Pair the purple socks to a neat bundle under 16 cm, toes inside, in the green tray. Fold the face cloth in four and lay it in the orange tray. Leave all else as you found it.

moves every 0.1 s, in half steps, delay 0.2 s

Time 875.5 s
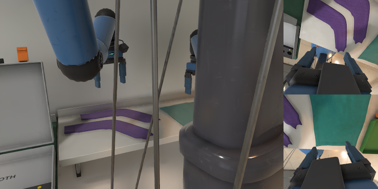C519 R559579483500600500584500555094e552532404 L468559449500600500584500555094e463523373

hold
B503496494
B509485480
B517471464
B523460452
B525456446
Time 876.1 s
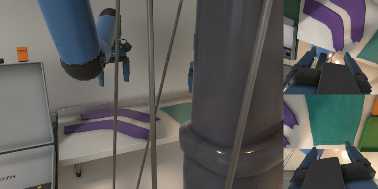C519 R566577484501600501586499551094e555532406 L474558454501600501586499551094e465523377

B523459449
B518469460
B510483477
hold
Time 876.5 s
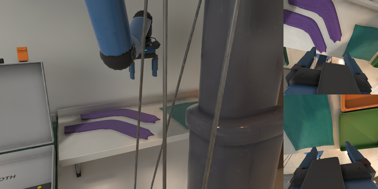C519 R599580496499600499593501538094e573532418 L503560481499600499593501538094e481523403

hold
hold
hold
hold
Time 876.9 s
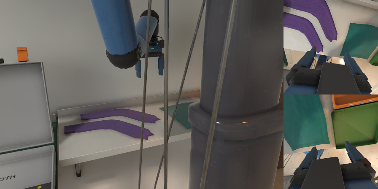C519 R603578494500600500594500535094e579532420 L506559481500600500594500535094e485523408

hold
hold
hold
R494494494
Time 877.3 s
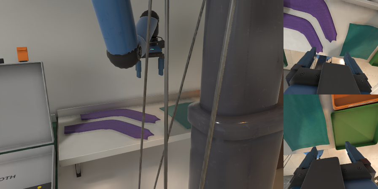C519 R604579496500600500594500535094e578532420 L508559483500600500594500535094e485523408

hold
R500506502 L500504502
R504520504e500518500 L504518504e500518500
R504536502e500536500 L504534502e500536500
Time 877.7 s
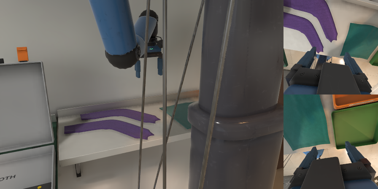C519 R603578494500600500594500535094e578532420 L506559481500600500594500535094e485523408

R500542500e500544500 L500542498e500544500
R498540498e500542500 L498540498e500542500
R498530498e500536500 L498532498e500536502
R500514498e500520500 L500516500e500520502
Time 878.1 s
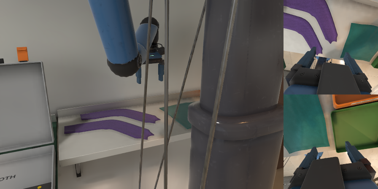C519 R603587495500600500594500535094e579538420 L507567482500600500594500535094e485530408

hold
hold
R500502500
hold
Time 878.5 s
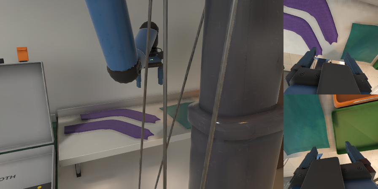C519 R603589495500600500594500535094e578543420 L507570482500600500594500535094e485534409

R496500498500500500495 L496500498500500500495
R476498493500508500500 L478504499
R449496485500516500487 L456508501502500500487
R425496478500524502500 L434512502502502498500
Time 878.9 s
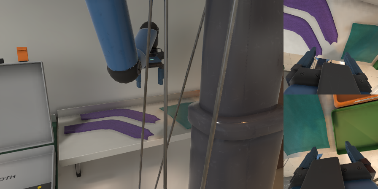C519 R601590494500600500594500533094e578543419 L505570482500600500594500535091e484535408

R409494473500530502493 L420514501502502498492
R403494472500532502500 L412516501
R403494472502530502492 L412516501504502500493
R403496472502530504500 L414516501
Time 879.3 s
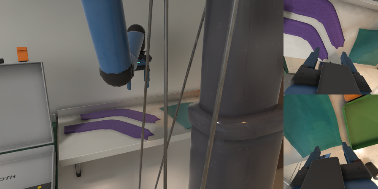C519 R585589490500600500599500515074e575544413 L491573482501600501594499534073e480536406

R405496473500532504493 L416514503502502500492
R405494473500532504500 L414516503502500498500
R403494472500532504492 L412516503504500500492
R401496472500532504500 L412516501504502500500
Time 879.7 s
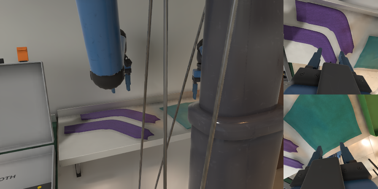C519 R562587483498600501599502489059e574544405 L470577483502600504594497533058e472537403

R403494472500530504493 L414516501502502500492
R403494472500530504500 L414516501502502500500
R403494472500532504493 L414514503504502500493
R403496472500532504500 L414514503
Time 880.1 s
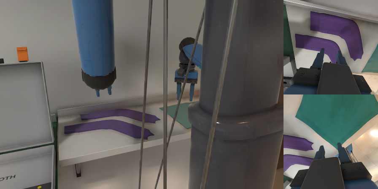C519 R543586478497600502595504468044e575544404 L453580483503600505595496532042e467537403

R403496472500530504495 L416514503502500500496
R415494477500526502500 L428512502502500500500
R435496482500522502500 L446510501502502500500
R460496492500514502500 L470506500
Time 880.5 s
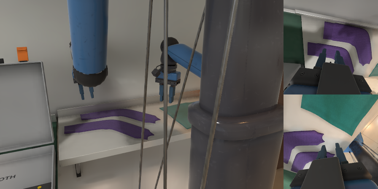C519 R520585471496600503584505445032e572544409 L432584484504600507595494531031e459535406

R484498497 L488500499502500500500
hold
L502498500
hold
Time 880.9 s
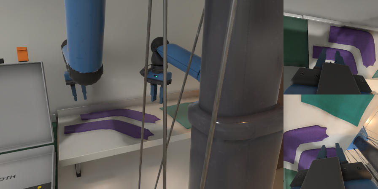C519 R515585470496600504580505440032e570544411 L428585484504600508595494530031e457535406

R500500500
hold
hold
hold
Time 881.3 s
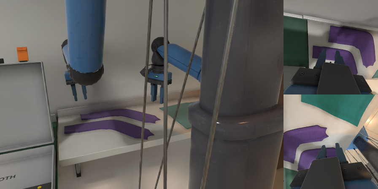C519 R515585470496600503580505440032e571544411 L428585484504600509595494530031e457535406

R502500500 L502498502
hold
L502500500
R500498500
hold
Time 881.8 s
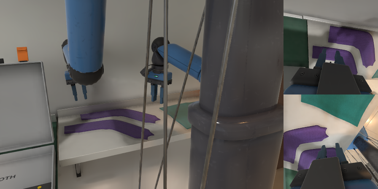C519 R515585470496600504580506440032e571544410 L428584484504600509595494530031e457535406

R498510506 L498510504
R495538520 L493536518
R490564533 L488564531498500500500
R488582541500498500500 L484584541
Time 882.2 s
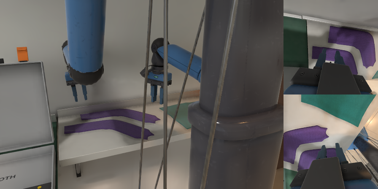C519 R515587471496600504580506440032e570544411 L428587485504600509595494530031e457535406

R488584541 L484586541498498500500
R490572529 L488574529
R495556516 L493556516
R500544504 L498542504
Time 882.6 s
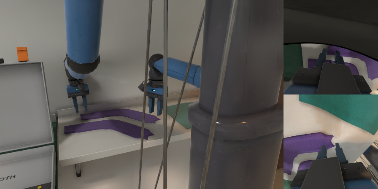C519 R512604479496600503581505441032e567544415 L425604493504600506595494531031e453528416

R500530500 L500528498
L502512498
R500510498
hold
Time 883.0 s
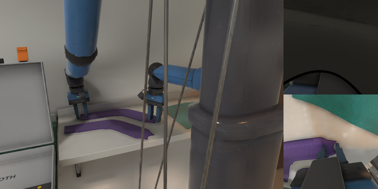C519 R512612481496600504581506441032e565543418 L424612494504600507595494531031e451523422

hold
R500506498498500502492 L500506498500500498492
R500504498498500502490 L502504500500500498484
R498504500500500502490 L504504500
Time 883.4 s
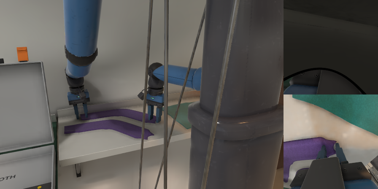C519 R512612481496600504581506441032e565543418 L424612494503600507595494531031e451523422

R494504504 L508504502500500498478
R492502506500498502490 L510504503
R492504506500498502490 L510504503500500498493
R494502504500500500494 L510504503
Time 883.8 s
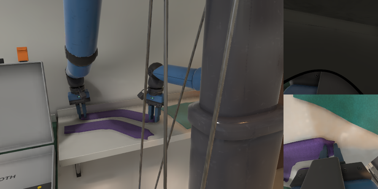C519 R511612481495600504581506441016e565543418 L425612495505600507595493531008e451523422

R494502504500500500494 L508504500500500500495
R494502504500500500494 L506504500
R496502504
hold
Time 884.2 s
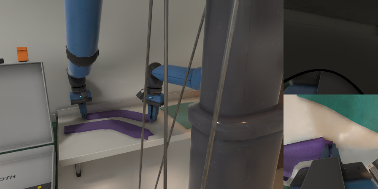C519 R510612482494600504581507442009e564543419 L427612495505600507595493531003e452524422

hold
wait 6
R498472496 L500476496
R496442492498502500500 L498444492498502500500
R495424488 L497424490
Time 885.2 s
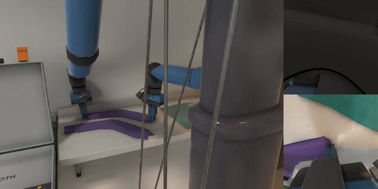C519 R509612482494600504581507442003e564543419 L427612495505600507595493531003e452524422

R495418482 L495418486496502500500
R492418467 L489418473
R487426455500502498500 L484422461496502500500
R479438441 L479436447496502500500
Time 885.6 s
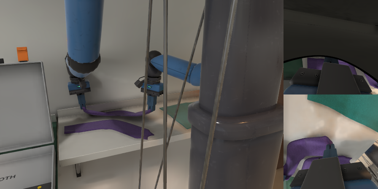C519 R508597480494600504580507441003e564543418 L426597494505600506595494530003e454528417

R478456431498502500500 L478458437496502500500
R482494431498502500500 L480496435496502500500
R485532439 L485532443496500500500
R489552451498502500500 L491552451496500500500
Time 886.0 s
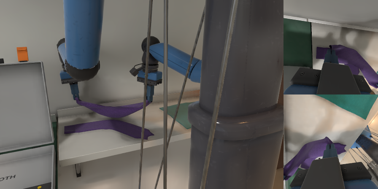C519 R504583468495600504580507440003e566544414 L422584483505600504596494529003e454533409

R492556459498502500500 L492556461
R494556466 L494554468498502500500
R496554470 L494552470
R496550472500500500500 L494548472
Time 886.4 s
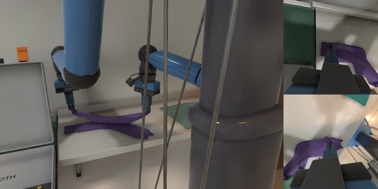C519 R502592456496600504579506439003e570544410 L420593472505600502596494529003e455536401

R496546472 L495546474
R495544476 L497544476
R495540480500500500537 L497538478500500500537
R497524488 L497522486
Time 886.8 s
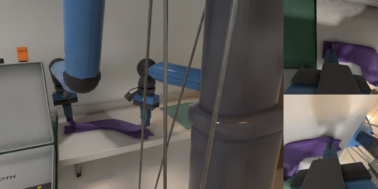C519 R501604450496600504579505439003e572544408 L419604466505600501596494528003e456538397

hold
L500500500
hold
hold
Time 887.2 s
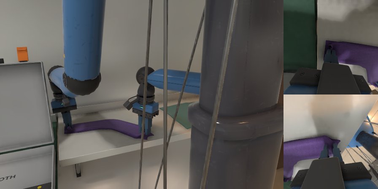C519 R500609447496600504579505439025e572544408 L418609463506600501596494528006e457539395

hold
hold
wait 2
R502484498500500502504 L496484500
R502468498502500504507 L492468498502500498497
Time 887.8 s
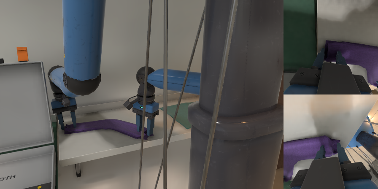C519 R500609447496600504579505439040e572544408 L418609463505600501596494528040e457539395

R502466498 L492466498
R502472496502500502500 L494472498500500498500
R502482498 L496482500
hold
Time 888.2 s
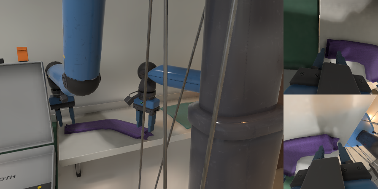C519 R500604447494600504579507439047e574544407 L417604463506600502596493528040e456539395

hold
L500500500
hold
hold
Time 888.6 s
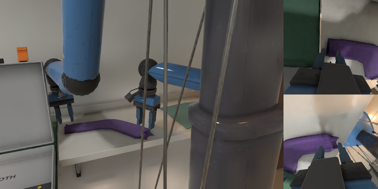C519 R501602447494600505579508439047e575544406 L416602463507600502596493528037e456539395

R500498500
hold
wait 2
R500518494500502500500 L500516496
R501534490 L502534494500502500500
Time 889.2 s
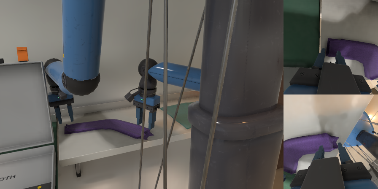C519 R500602447494600505579508439047e575544406 L416602463507600502596493528037e456539395

R500536492500502500500 L502534496
R500530496 L500528500500502500500
R500524500 L500524500
R500520500 L500520500
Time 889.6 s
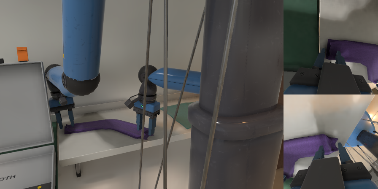C519 R501608445494600505578508438047e575544406 L416608462507600502596493527037e456539395

R500512500 L500512500
hold
hold
R500506500500500500488 L500504500500500500491
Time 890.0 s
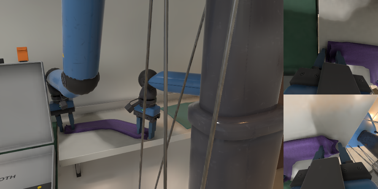C519 R500611445494600505578508438047e575544406 L416611462507600502596493526037e456538396

hold
hold
hold
hold
hold
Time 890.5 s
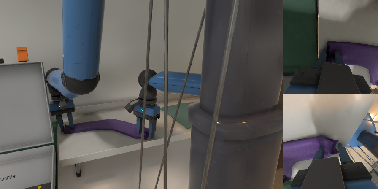C519 R500611445494600505578508438041e575544406 L417611462507600502596492526028e456539395

R500504500500500500490 L500504498500500500490
R498504504500500502490 L504504500
R494504506502500502490 L508504500498500500491
R492504508504500504490 L510504501
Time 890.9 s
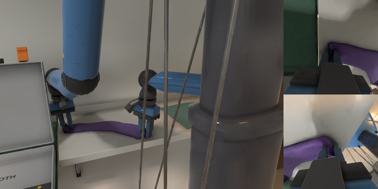C519 R500611446493600506578509438026e575544406 L417611462508600503596492526018e456539395

R489504509506500506490 L510504501500500500489
R489504509506500506500 L510504503
R490504507506500506492 L510506503
R492502508504500504492 L510504503
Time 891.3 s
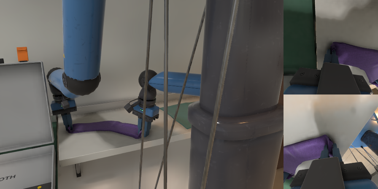C519 R498611447489599509577514438016e575544406 L419611463508600503596492526004e456539395

R492504508500500502492
R494504506500500502493
L502504500
hold
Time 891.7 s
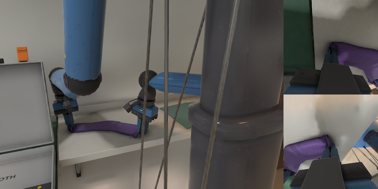C519 R496611449486598511577518438008e575544406 L420611463508600502596492526004e457539395

hold
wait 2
R486482507498496496500
R467458514496490494500
R453444521496486494500
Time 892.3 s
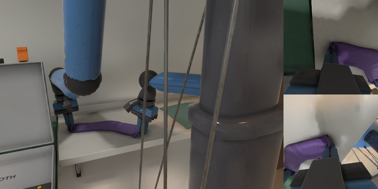C519 R496611449486598511577518439007e575544406 L420611463508600502596492526004e457539395

R449442523496484494500
R444444527496482492500
R440448529496480492500
R434458530496478492500
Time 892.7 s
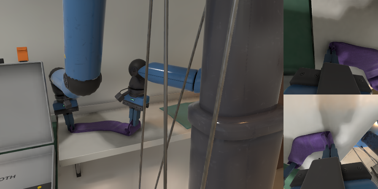C519 R487601453489599508583513446007e565544412 L420611463508600502596492526004e457539395

R430474532497478490500
R428498532497478490500
R428520532496478492500
R434538530496478492500
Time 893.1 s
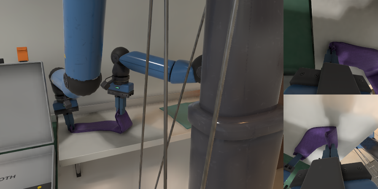C519 R473592459495600504591506460007e547539421 L420611463508600502596492526004e457539395

R440546527496480494500
R451546523498484498500
R459544520502488502500
R465540514504490504500
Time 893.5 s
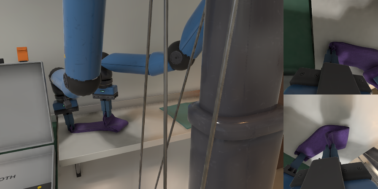C519 R459599466502600500597498475007e528528430 L420611463508600502596492526004e457539395

R473532511504490506527
R486520507
hold
hold
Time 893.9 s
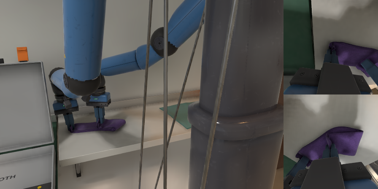C519 R451608469500600502599500483007e517518435 L420611463508600502596492526004e457539395

hold
hold
hold
R498500500
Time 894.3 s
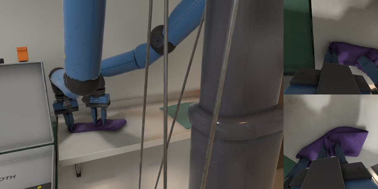C519 R450608470499600502599501484034e516518436 L420611463508600502596492526004e457539395

hold
hold
hold
R498468502500502502500
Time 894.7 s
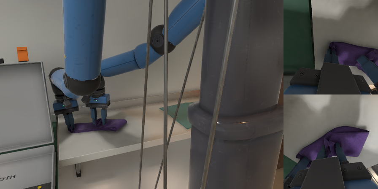C519 R450608469499600502599501484034e516517436 L420611463508600502596492526004e457539395

R500440502500504504503 L502502500498500502500
R524442499502508504500 L516484499500502504500
R552458495502510506506 L530464502500506506500
R579472492502510506500 L542448502500510508500
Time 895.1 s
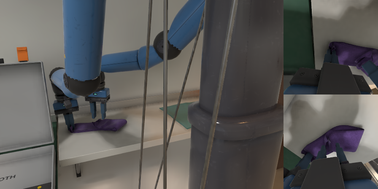C519 R450600470497600503598503482034e520522434 L421611463507600502596493526004e457539395

R597486491502510506503 L552438503499514510500
R607494490500510508500 L560436501499516510500
R611498490500512508504 L562438502499516510500
R609498490502512506500 L568450504497518512500
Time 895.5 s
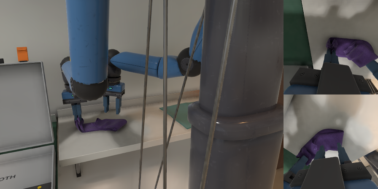C519 R468595468492600504596509474042e539535426 L430599464500600502598499518004e463541391

R609498490502512506503 L576462504497520514500
R609496490502510508500 L580482505499520514500
R609496490502510508500 L582508505499520516500
R597498489502510506500 L580530503499520514500
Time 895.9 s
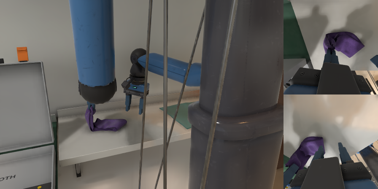C519 R492594466486599506593515466049e561543416 L446589465490600502599510504004e469542387

R577498492500508504500 L572544504499520512500
R546500497500506502500 L560550503499516510500
R518500499 L550550503502514508500
L540546502502512508500
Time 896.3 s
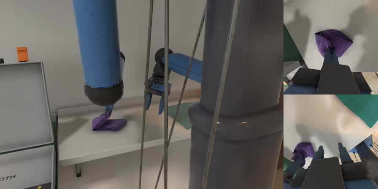C519 R512593464482598508589520460049e578544403 L464598465479598503597521488004e474543384

L534540502500510506536
L524524501500506504500
R500500500 L510510501
hold
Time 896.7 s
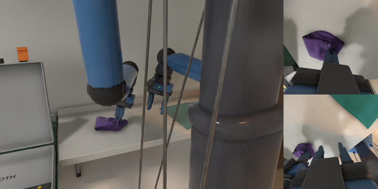C519 R512593464482598508589520460049e578544402 L471606466475597504595526481004e475543384

hold
hold
hold
hold
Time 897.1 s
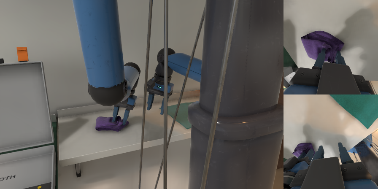C519 R512593464482598508589520460049e578544403 L472606466474596505595526481040e476543384

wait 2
R482502501 L504468496500500496500
R464502502 L503438490498500492497
R446502501 L472442472497500490500
R434504502 L439460452497500488500
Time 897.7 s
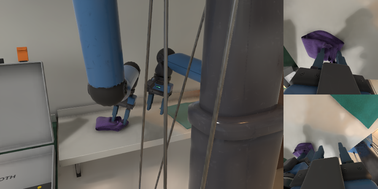C519 R511594464482598508589520460049e577544403 L472604466475597505595525481040e475543384

R428504502 L421472439497500488500
R430504502 L415480437497500488500
R430502502 L413484439497500488500
R430502502 L413482439497500488496
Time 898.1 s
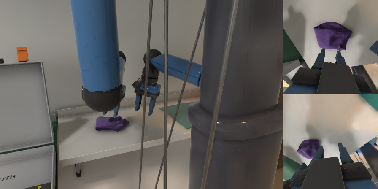C519 R495595465482598508589519460049e567544412 L459593455485599503597515481037e473544373

R432504504 L413482439497500490500
R436504502 L415484439497500490500
R450502501 L427486448499500490500
R466500502 L442488459498500492500
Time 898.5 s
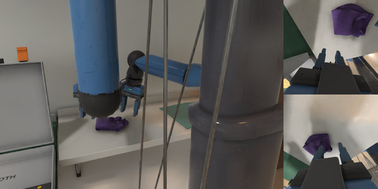C519 R482596465482598508589519460049e559542417 L443590443494600501598506480033e473544369

R482500501 L467492476
R494500500 L488496491
R500500500
hold
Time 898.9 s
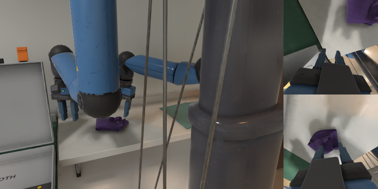C519 R473596466482598508589519460049e552541420 L430587434501600501598500480033e473544369

hold
hold
hold
hold
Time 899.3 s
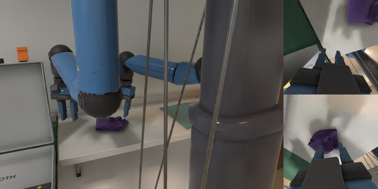C519 R473596466482598508589520460049e552541420 L430587434500600500598500480033e473544369

R502524496500500500503
R504548494
R504554496
R502546498
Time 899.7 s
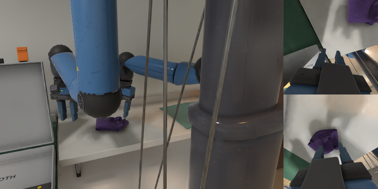C519 R473598465482598508589520460049e552541420 L430587434500600500598500480033e473544369

R500538498
R500528498
R500516500
hold
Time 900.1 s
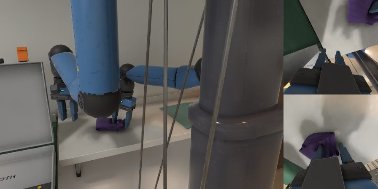C519 R474609465482598508589519460052e552541420 L430587434500600500598500480033e473544369

hold
R500504500500500498490
hold
hold
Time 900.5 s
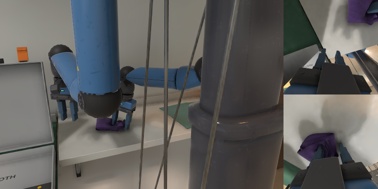C519 R474610465482598508589520460052e552541420 L430587434500600500598500480033e473544369

hold
hold
hold
R502504500500500500490
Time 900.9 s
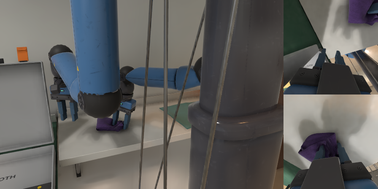C519 R473610465482598509589520460043e552541420 L430587434500600500598500480033e473544369

R496504502502500504500
R494506502502500508490
R492504504503500510490
R492506504505500512490
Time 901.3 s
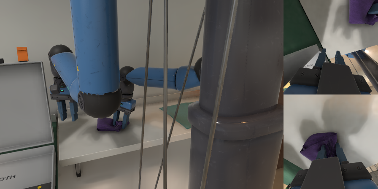C519 R473610465480598509589522460033e552541420 L430587434500600500598500480033e473544369

R490504503505500514490
R492504504503500510492
R492502506502500504492
R492504504500500500494
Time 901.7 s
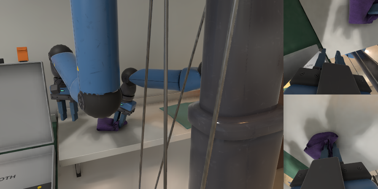C519 R470610466470595513586532461016e555542418 L430587434500600500598500480033e473544369

R494504502500500500494
R498504500500500500495
R502504500
hold
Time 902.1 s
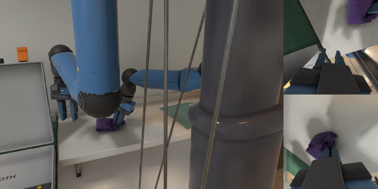C519 R469610467468594514585535461010e555542418 L430587434500600500598500480033e473544369

R500504500500500498500
R500504500
hold
hold
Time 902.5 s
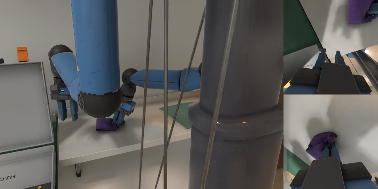C519 R469610467468594514586535462010e555542418 L430587434500600500598500480033e473544369

R494478504
R488450505
R486434507500498500500
R490428507500496500500
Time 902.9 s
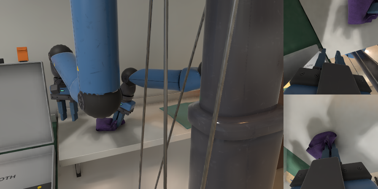C519 R468608467469594514586534462010e555542418 L430587434500600500598500480033e473544369

R512424505500490498500
R536422502502482496500
R560428499504474494500
R574438498504470492500
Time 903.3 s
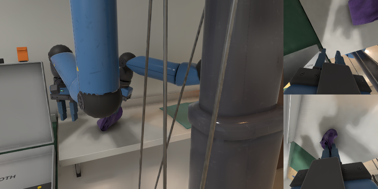C519 R467592468469594513587534465010e554541419 L430587434500600500598500480033e473544369

R586458501502470492500
R596474507502472492500
R600486510504472492500
R602492510504474492500
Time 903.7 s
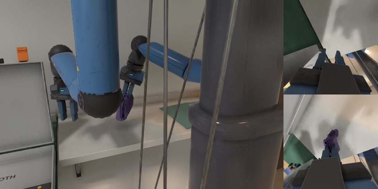C519 R483579469470595510594531485010e562543416 L430587434500600500598500480033e473544369

R602496510502474492500
R601496512502474494500
R601496512504474494500 L500500500
R602496510504474492500
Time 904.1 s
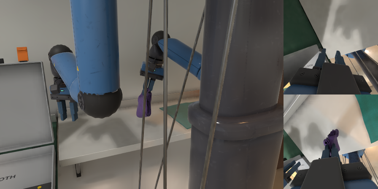C519 R505577471473596506596526505010e571544410 L430587434500600500598500480033e473544369

R602494510504474492500
R598494510504474492500
R582496509502478494500
R560498505502484494500
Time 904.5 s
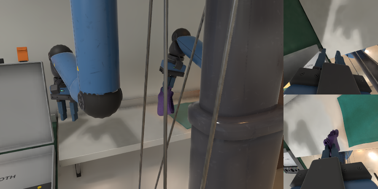C519 R527575473476597504594522524010e576544404 L430587434500600500598500480033e473544369

R534500502
hold
hold
hold
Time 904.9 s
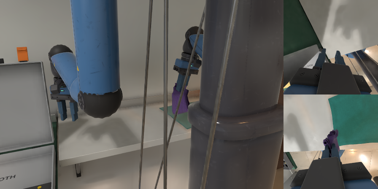C519 R540574474479598503592519535010e576544401 L430587434500600500598500480033e473544369

B500498500
B500493500
B500486500
B500478499
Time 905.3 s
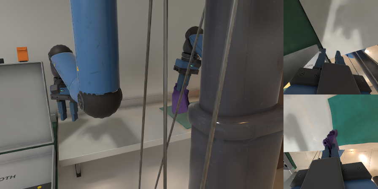C519 R540574474479598503592518535010e576544401 L430587434500600500598500480033e473544369

B500470499
B500463500
B500457500
B500452499
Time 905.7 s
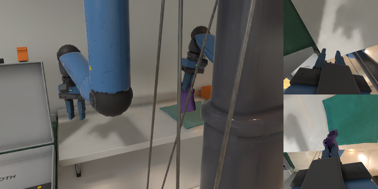C519 R548574477479598504592518535010e585544404 L438587438500600500598500480033e482544372

B500448499
B500445499
B500443499
B499442499
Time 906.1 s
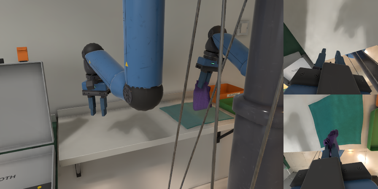C519 R568575485479598504592518535010e604544411 L458587445500600500598500480033e501544379

R500500500500498500500 B499442499
B500445499
B500448500
B500452500
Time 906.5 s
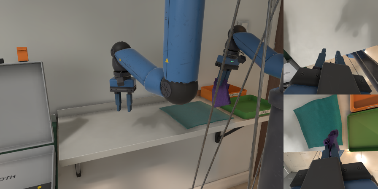C519 R593575494479598503592518535010e628544420 L483587454500600500598500480033e525544388

B500457499
B500463499
B500470500
B500477500
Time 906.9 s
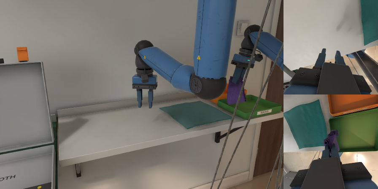C519 R613575501479598503592519535010e648544427 L503587462500600500598500479033e545544396

B500485500
B500493500
hold
hold
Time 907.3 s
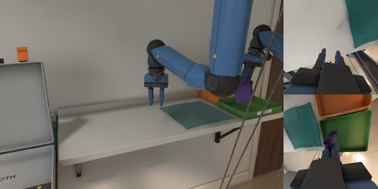C519 R624575505479598503592519535010e658544431 L513587466499600500598501479033e555544399

hold
R504528502490500503500
R512556507480500505500
R525564511484500505500
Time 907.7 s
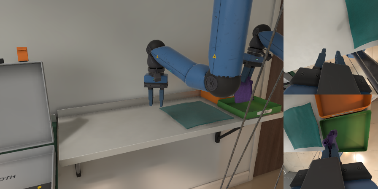C519 R623575505479598503592518535010e659544431 L513587465500600500598500479033e556544400

R535560516492500502500
R543554516
R549550517500498496500
R547548515502500494500
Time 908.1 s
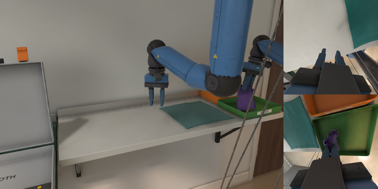C519 R628588507476597492591525532010e657544434 L513587466500600500598500479033e556544400

R543544514502500492500
R537542512505500488500
R531540512507500486500
R528536510507500486500
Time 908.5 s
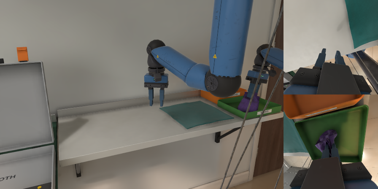C519 R639600511480598493592521533010e657544435 L513587466500600500598500479033e556544400

R524532507505500486532
R516520505
hold
hold
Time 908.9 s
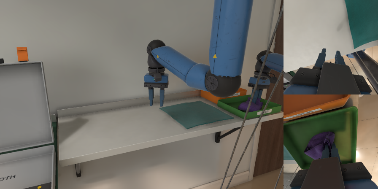C519 R645607513490599496594511533010e657544435 L513587466500600500598500479033e556544400

hold
hold
hold
hold
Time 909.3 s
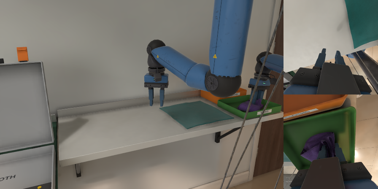C519 R645608513490599497594510533036e657544435 L513587466500600500598500479033e556544400

hold
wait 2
R500494500500498500500 L502500500500502500500
R500470500502490498500 L514504497500510500500
R498442498502478498500 L528508496502522502500
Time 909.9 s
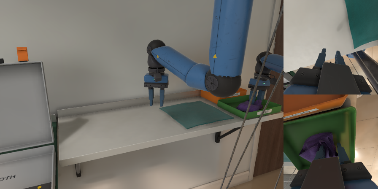C519 R645607513490599497594510533042e657544435 L513587466500600500598500479033e556544400

R488428491504464498500 L541510492502532502500
R473430480506454498496 L549514489502540502500
R448456461506440496500 L553514491502544502500
R429484446506430496492 L555514491502544502497
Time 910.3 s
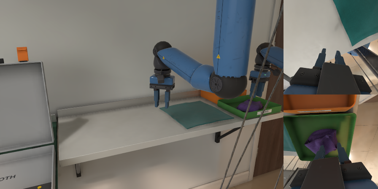C519 R643595512492600498585508552042e657544435 L520589465499600501592502461033e558544396

R419498439508424496500 L553516491504544502500
R415500439508424496497 L553516489504542502500
R415500437508424496500 L555516489502542502500
R417504437508424498500 L555514491502544502500
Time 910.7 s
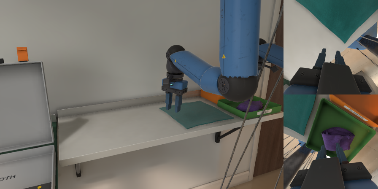C519 R628591500496600501547501588031e660544428 L532593462497600504574505433033e561543387

R417514439508426498500 L552514493502542500500
R417522439506430498500 L548514493502538500500
R429526446506440498500 L536510494502530500500
R442526459504452498500 L526508495502522500500
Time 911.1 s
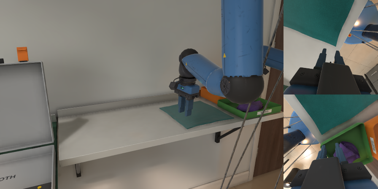C519 R610593487498600506493494600031e666543427 L544596461497600506549507413030e560542379

R465516476502472500500 L514504499502512500500
R486506491 L506500498500504500500
hold
L500500500
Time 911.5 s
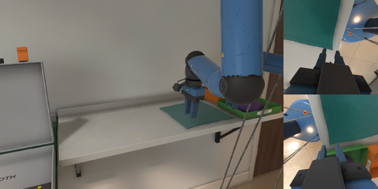C519 R600597480497600508464491593031e667544430 L548597460497600508536508407030e558541376

hold
hold
hold
hold
hold
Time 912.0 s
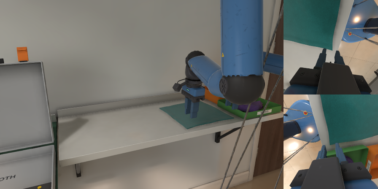C519 R599597479497600508465492593031e667544430 L548597460497600507536508407030e558541376

R498500500
L500500498
hold
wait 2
R500524502500498500500 L498524504
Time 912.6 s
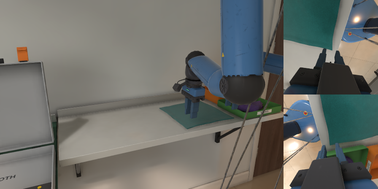C519 R599597479497600508465492593031e667544430 L548597459497600507536508407030e558541376

R500548506 L498548506500498500500
R500554506500498500500 L500552504
R500548504 L500546504
R500540500 L500538502
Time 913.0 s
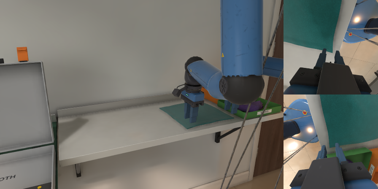C519 R599604480497600508464492593031e667544430 L548604460497600507537508407030e558541377

R500530500 L500528500
R500514500 L500516498
hold
R502504500
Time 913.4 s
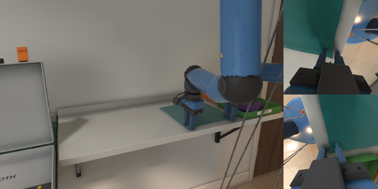C519 R599612481497600508463491593031e666544431 L548612461497600508537508407030e558542378

R502504500500500498491 L500504498498500500492
hold
hold
hold
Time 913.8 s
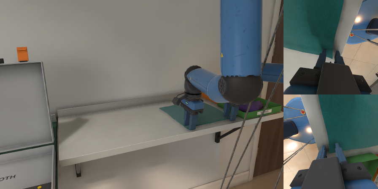C519 R599612481497600508463491593031e666544431 L548612461497600507537508407028e558542378

L500504498
R502504498498500500500
R500502498498500500492 L500504498498500500492
R500502502 L498504502
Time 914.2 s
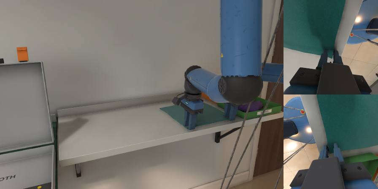C519 R599612481497600508463491593022e666544431 L548612461497600508537508407022e558542378

R500504506500500500492 L498504504500500498492
R498504508 L498504506
R498504508 L496504508498500500494
R497504510498500498495 L495504510498500500494
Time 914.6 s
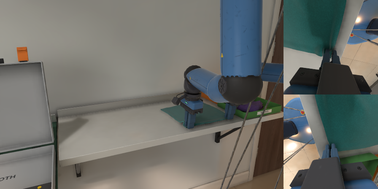C519 R599611481496600508463491593007e666544431 L548611461498600508537508407011e558542378

R497504510 L496506508
R500504508 L496504506
hold
L498504502500500502490
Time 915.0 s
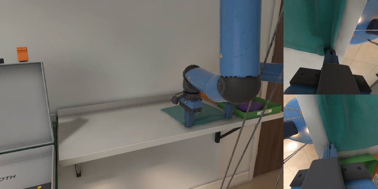C519 R598611483497600508463492593004e664544432 L547611463498600508537508407004e558542380

hold
L498504500
hold
R500500504 L496500502498500500500
R495478520496500498500 L491480518496500498500
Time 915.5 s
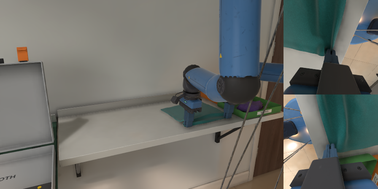C519 R598611483497600508463492593004e664544432 L547611464497600508537508407004e558542380

R488456539494500496500 L484456537492500498500
R481440551492500496500 L479440551490500497500
R477436557490500495500 L477436559488500495500
R474438565488500493500 L474436565488500495500
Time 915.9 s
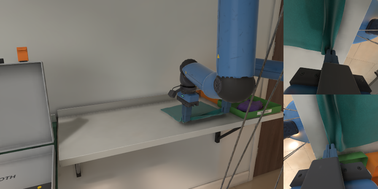C519 R596605489498600505463495593004e660544434 L545605469499600504537504407003e558543386

R474444569488502493500 L472444567488500495500
R472458575486502493500 L470458572488500495500
R469476578486500493500 L469476578486500495500
R467500580486500495500 L467500582484500495500
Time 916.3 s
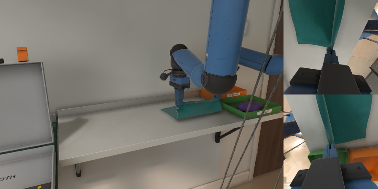C519 R590592503501600496464504593004e647543447 L539592483503600496537495407003e555544405

R469524578486500495500 L467524580484500495500
R472542573488500495500 L472540573488500495500
R474550567492500496500 L476550563490500497500
R477550555496500500500 L479552553492500498500
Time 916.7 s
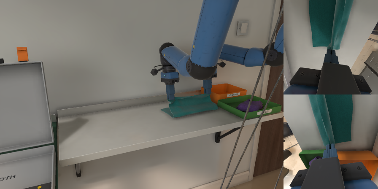C519 R583594520506599484464517592004e632536466 L532594501507598484536483408003e548539430

R481548545 L481550547494500498500
R486546537502500504500 L484544539496500498500
R488540529504500504532 L488538529496500498532
R493524518 L493524516498500500500
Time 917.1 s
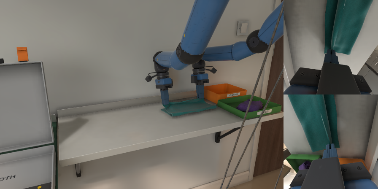C519 R579605532507598480464521591004e622525482 L528605512509597477535475410003e543529449

R498508506504500502500
hold
hold
hold
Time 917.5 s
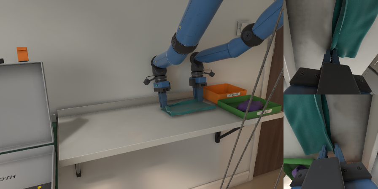C519 R577609535505598482464518591033e618518488 L526609516510597476535474410015e540521459

hold
hold
hold
hold
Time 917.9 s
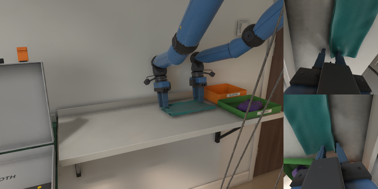C519 R577609535504598482464518591036e619519487 L527609515510597476535474410035e540521458

hold
hold
R500474502500506500500 L500478504500490500500
R500444504500514498500 L500458504502478502500
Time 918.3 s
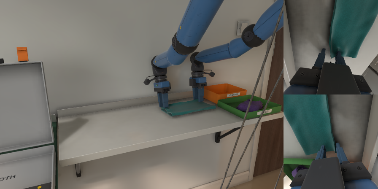C519 R577609535504598483464518591036e619519487 L527609515510597476535474410035e540521458

R500428504502518498500 L500454500502466502500
R502424502502522498500 L500460492502454504500
R520430503504536498500 L501470488502448504500
R544442506506550496503 L501482486502446502500
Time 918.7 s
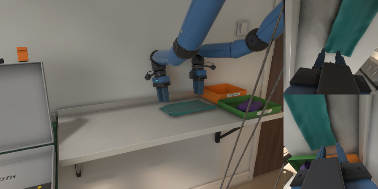C519 R577595536503599483476517596036e623524483 L526600516513597480557476421035e541526452

R566464508506560494500 L501490484502444504500
R580482511506566494504 L503494482500444504500
R586492511506568496500 L505498482500446504500
R586492511506568496500 L503498482502446504500
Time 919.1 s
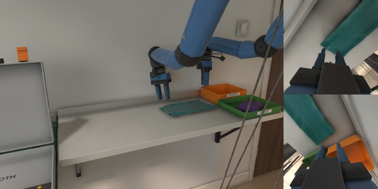C519 R588586538500599487512512598040e629529478 L527598513517598487582479447035e541531446

R586490509506568494500 L503498480502444502500
R586490509508568494503 L503498480502444502500
R586490509508568494500 L503498482502446504500
R582490509506566494500 L503498482502446504500
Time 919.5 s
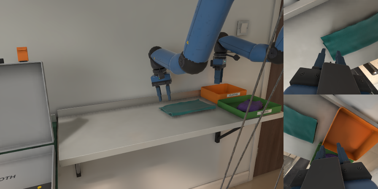C519 R607584540498600493560507579043e640535472 L527597509518598496597482485035e543535437

R572492508506558494500 L503500482502446504500
R556494505504546496500 L503500484502448502500
R532496504502526498500 L501498488500466502500
R512500503 L500500494500486500500
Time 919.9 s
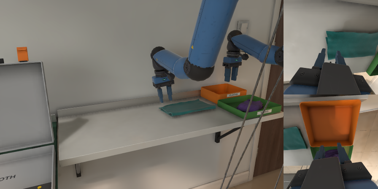C519 R623583542500600499590501544043e647538467 L528597505515599504595485526035e546539428

R502500500500502498500 L500500500500496500500
hold
hold
R500500500
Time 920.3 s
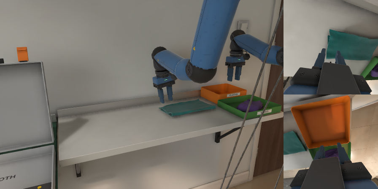C519 R626582542500600500593500536043e648539467 L528597504514599506592485537035e547540425

L500504498
L502526500
L504548502
L504552502
L502546502
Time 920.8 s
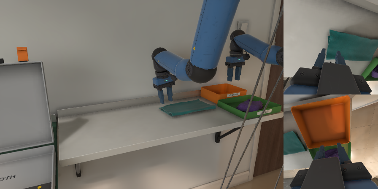C519 R626582542501600500593500536043e648539467 L528599504514599506592485536035e547540425

L502538500
L500530500
L500516500
hold
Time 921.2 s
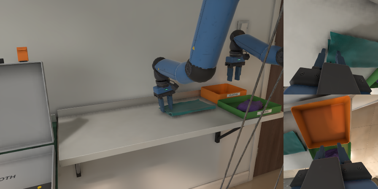C519 R626582542501600500593500536043e648539467 L529610504514599505592485536035e547540426

L500504498500500500491
hold
hold
hold
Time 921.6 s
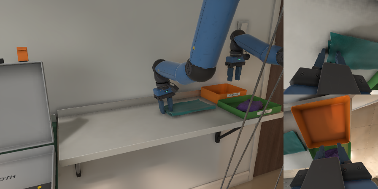C519 R626582542500600500593500536043e648539467 L529611504514599506592485536035e547540426

hold
L500504498500500500497
hold
hold
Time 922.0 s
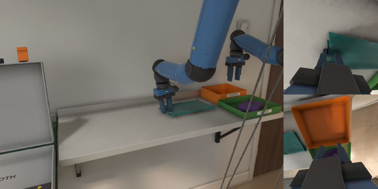C519 R626582542500600500593500536043e648539467 L529611504514599506592485536027e546540426

L500504500500500498493
L504504500500500496500
L508504500500498494491
L510504503
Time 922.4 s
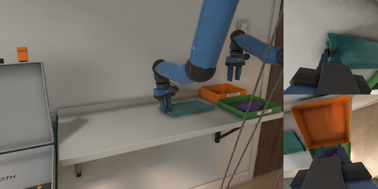C519 R626582542500600500593500536043e648539467 L529611504516599507592483536019e546540426

L508504500500500500494
L510502501500500500495
L510504501
L508502502
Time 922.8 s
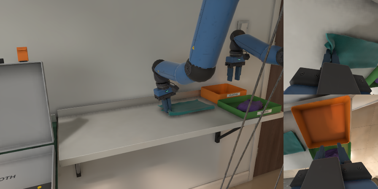C519 R626582542501600500593500536043e648539467 L531611505518598507591481536008e546540426

hold
hold
hold
hold
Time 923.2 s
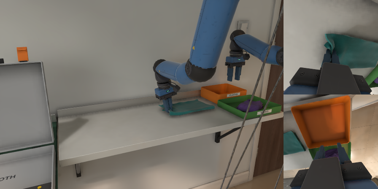C519 R626582542501600500593500536043e648539467 L532611505518598507591481537008e547540427

hold
L498488498
L498470496
L504450500
L518438507
L537448514498502508500
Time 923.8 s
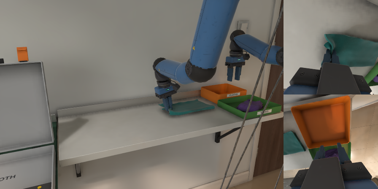C519 R626582542501600500593500536043e648539467 L532608505518598507591481537008e547540426

L555462521493500516500
L567466528491500520500
L572464532491500520500
L576466532493500520500
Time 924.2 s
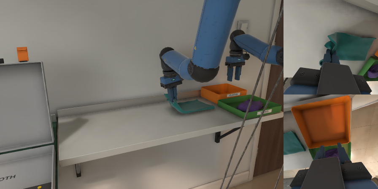C519 R626582542501600500593499536043e648539467 L539597508512599505592487537008e550540427

L578474533493500518500
L580496533491500518500
L578520533493500518500
L572538530493500518500
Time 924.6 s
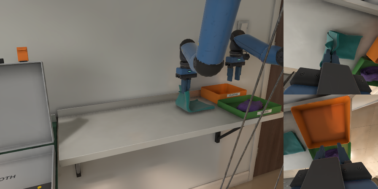C519 R626582542501600500593500536043e648539467 L556590515497600499593503537008e556537436

L567548526493500516500
L557548523497500512500
L545546519499502510500
L535542514500500508500
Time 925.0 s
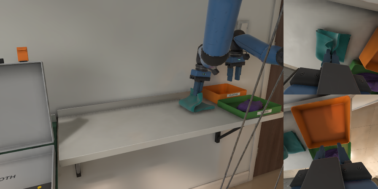C519 R626582542501600500593499536043e648539467 L572597522483598493591518537008e566530448

L529536512500500506536
L518520507
hold
hold
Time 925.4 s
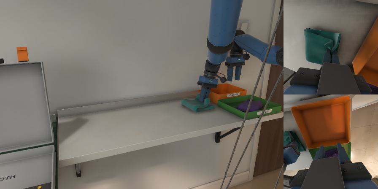C519 R626582542501600500593499536043e648539467 L580607525476597492590525536008e573520459

hold
hold
hold
hold
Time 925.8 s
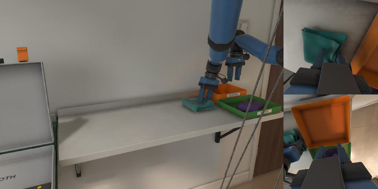C519 R626582542501600500593500536043e648539467 L581608526476597492590525536044e574519460

L504470500
R496500498 L504442500
R480504491500500502500 L493436486502500496500
R465510484500500506503 L480442469502500494500
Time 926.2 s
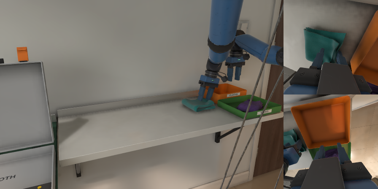C519 R626582542500600500593500536043e648539467 L582601526477597492590525536044e573522457

R447514479498500508500 L463452450505500490500
R431518474496498508500 L450460435507500488500
R419522471495500510500 L440466424507500486500
R420522469497500512500 L438468424507500486500
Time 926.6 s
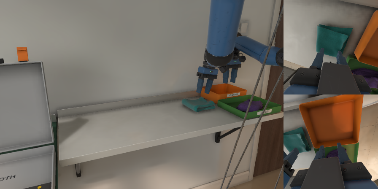C519 R615586538496600498593505537046e646539465 L574590516483599496591517537044e565534440

R420522469497500512500 L440468424507500486500
R420524467495500512500 L440468424505500486500
R422522469495500512500 L446472433505502488500
R422522469495500512503 L455476445505502490500
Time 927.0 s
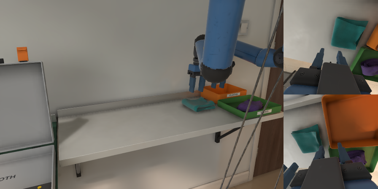C519 R599590532489599495592512536046e643539464 L563584502493600502593506537044e559541425

R431520474495500510500 L472484462502500492500
R447516481498500508500 L487494483
R467508488500500506500
R486502495
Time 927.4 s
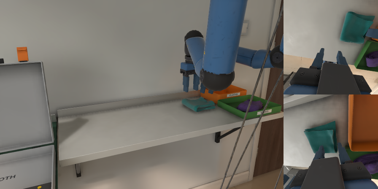C519 R583595526482598492591520536046e639538464 L555580491500600505593498537044e556543412

R498500500
hold
hold
R502504500500500500504
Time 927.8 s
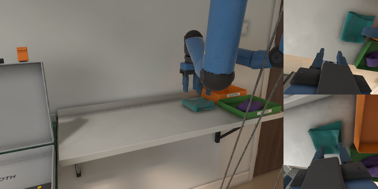C519 R580596525480598492591522536049e638538464 L555580491500600504593498537044e556544412

R508524504500498498500
R514544507500496498505
R514550507502496498500
R510548505
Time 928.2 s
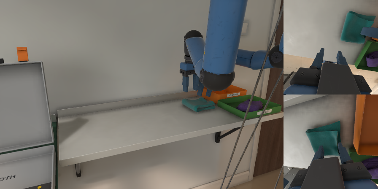C519 R581600525481598492591521537049e638538464 L554580491500600504593498537044e556544412

R506540502
R502530500
R500516500
hold
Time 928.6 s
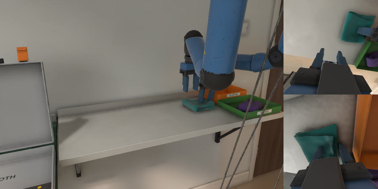C519 R583609526481598492590520538054e638538465 L555580491500600504593498537044e556544412

R500504500500500500490
L500500500
hold
hold
hold
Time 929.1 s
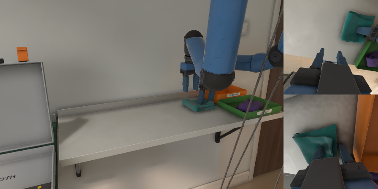C519 R583610526481598492590520538054e638537466 L555580491500600504593498537044e556544412

R502504498500500498497
hold
hold
R502504500500500500490
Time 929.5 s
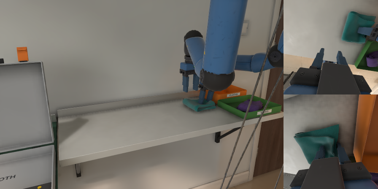C519 R583610526481598492590521538042e638537466 L554580491500600504593498537044e556544412

R496504498498500502500
R492504496496500506490
R490504493495500512500
R490504493493500514490
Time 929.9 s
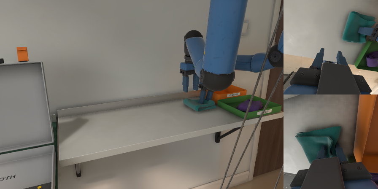C519 R582610526480598492590522538032e638537466 L555580491500600504593498537044e556544412

R488504493493500516490
R490504493493500516492
R490504493495500510492
R490504493498500502494
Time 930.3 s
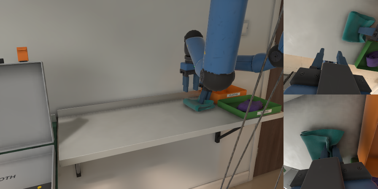C519 R580610525470595488587533537016e639538466 L555580491500600504593498537044e556544412

R492504494498500500494
R496504496498500500494
hold
hold
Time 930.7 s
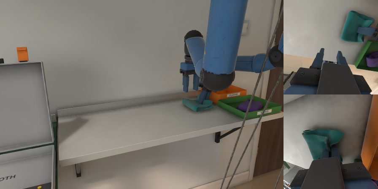C519 R578610524466593486586537536011e639538466 L555580491500600504593498537044e556544412

R494486496502500496500
R486466491504500492500
R482454491505500488495
R482450491505500488495
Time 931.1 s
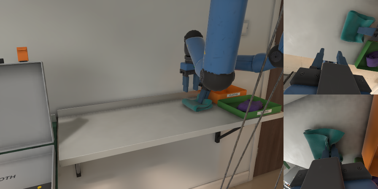C519 R577607524467594487586535536009e639538466 L555580491500600504593498537044e556544412

R484452493503500490500
R488462493502500492500
R492476496
hold
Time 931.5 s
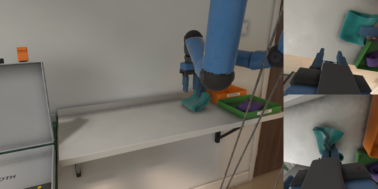C519 R574597522475596489589527537009e637538464 L554580491500600504593498537044e556544412

R498498500
hold
R500498500500500498500
hold
hold
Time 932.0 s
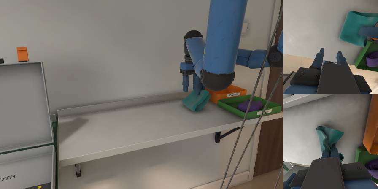C519 R573595522476597490589526538009e636537464 L555580491500600504593498537044e556544412

R498470500502500500500
R498438500504502500500
R498422498504502498500
R498418498504504498500
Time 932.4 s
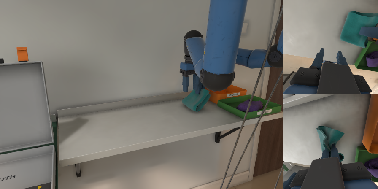C519 R573593522476597491589525538009e636537464 L554580491500600504593498537044e556544412

R504414504504504498500
R515418515504504498500
R540442536502504496500
R563472554
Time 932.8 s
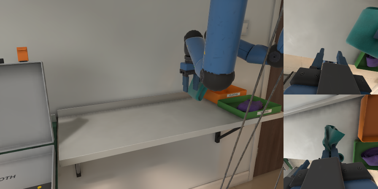C519 R573575522477597495590523536009e635537465 L555580491500600504593498537044e556544412

R576492564500502496500
R578504567500502494500
R578508567500502494500
R578510565500502496500
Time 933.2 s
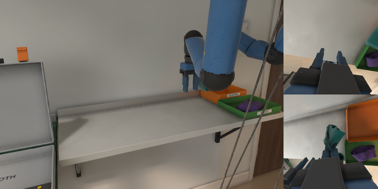C519 R585566533479598496591521535009e637536470 L554580491500600504593498537044e556544412

R571520560500502498500
R561536550498502500500
R538552532498502502500
R519566513496502506500
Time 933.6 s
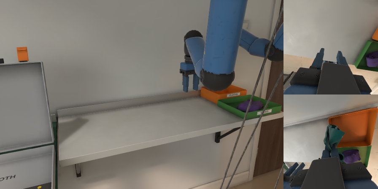C519 R602570547481598495592520533009e641533477 L554580491500600504593498537044e556544412

R514570505496500506500
R520568507498500504500
R529562510
R535558512502502498500
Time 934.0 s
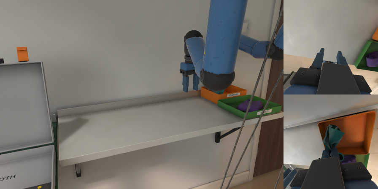C519 R608583551478597492592524532009e644533480 L555580491500600504593498537044e556544412

R537552512502502494500
R535546512502500492500
R531542512505500488500
R528538510505500486500
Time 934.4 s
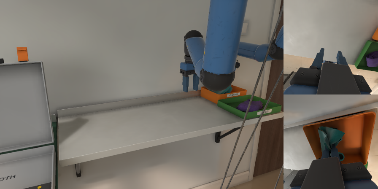C519 R615596554478597492592523532009e646532481 L555580491500600504593498537044e556544412

R526536507505500486500
R524532507505500488531
R516518505504500492500
hold
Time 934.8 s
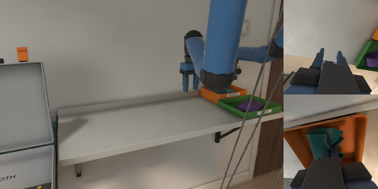C519 R622605556487599495593514533009e647531483 L554580491500600504593498537044e556544412

hold
hold
hold
R500502500
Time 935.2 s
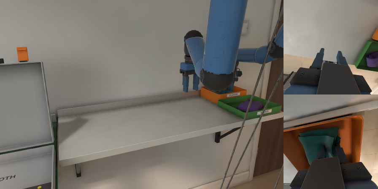C519 R624608557490599497594510533040e647531483 L555580491500600504593498537044e556544412

R512500503
R524496507
R520498507
hold
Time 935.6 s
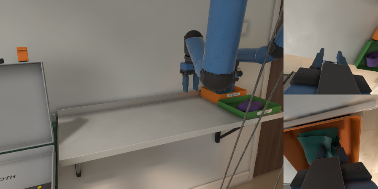C519 R625607557490599497594510533040e647531483 L554580491500600504593498537044e556544412

hold
hold
R500472500
R500442500
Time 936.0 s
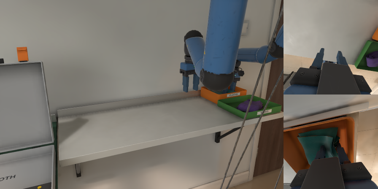C519 R627607558490599497594510533040e648531483 L555580491500600504593498537044e556544412

R500426498
R500422494500500500508
R501422476504502498500
R505430454506502498519
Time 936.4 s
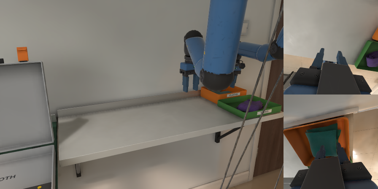C519 R627595558490599497594510533040e648532481 L555580491500600504593498537044e556544412

R508442432510500499500
R509454416512500499519
R509460410512500497500
R511460410512500497512
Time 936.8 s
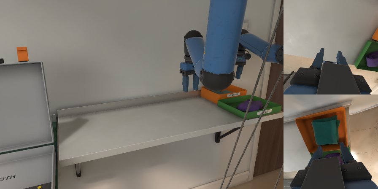C519 R628581547491600504594507533065e650538470 L554580491500600504593498537044e556544412

R511462412512500499500
R509464414512502499507
R508468426512502499500
R507474442508500498500
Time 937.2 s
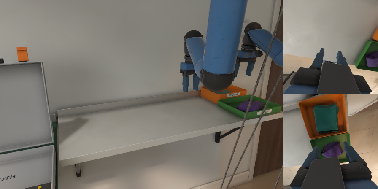C519 R631571525493599516595501533090e655544445 L555580491500600504593498537044e556544412

R504486466504500498500
R501496488
hold
hold
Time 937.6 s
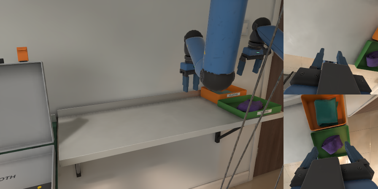C519 R632567517494598520595499532090e657544437 L555580491500600504593498537044e556544412

hold
hold
hold
hold
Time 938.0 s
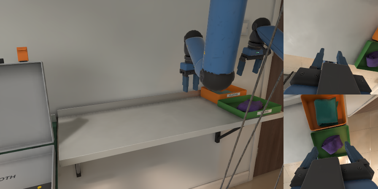C519 R632567517494598520595499532090e657544437 L555580491500600504593498537044e556544412

hold
hold
hold
hold
hold
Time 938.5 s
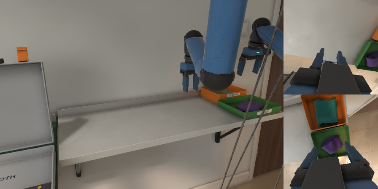C519 R632567517494598520595499532090e657544437 L555580491500600504593498537044e556544412

hold
hold
hold
hold
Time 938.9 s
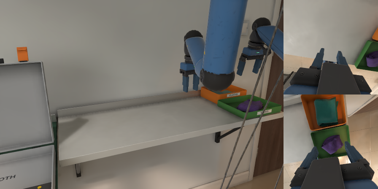C519 R632567517494598520595499532090e657544437 L555580491500600504593498537044e556544412

hold
hold
hold
hold
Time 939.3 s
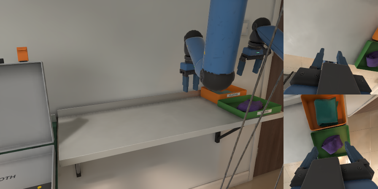C519 R632567517494598520595499532090e657544437 L555580491500600504593498537044e556544412

done
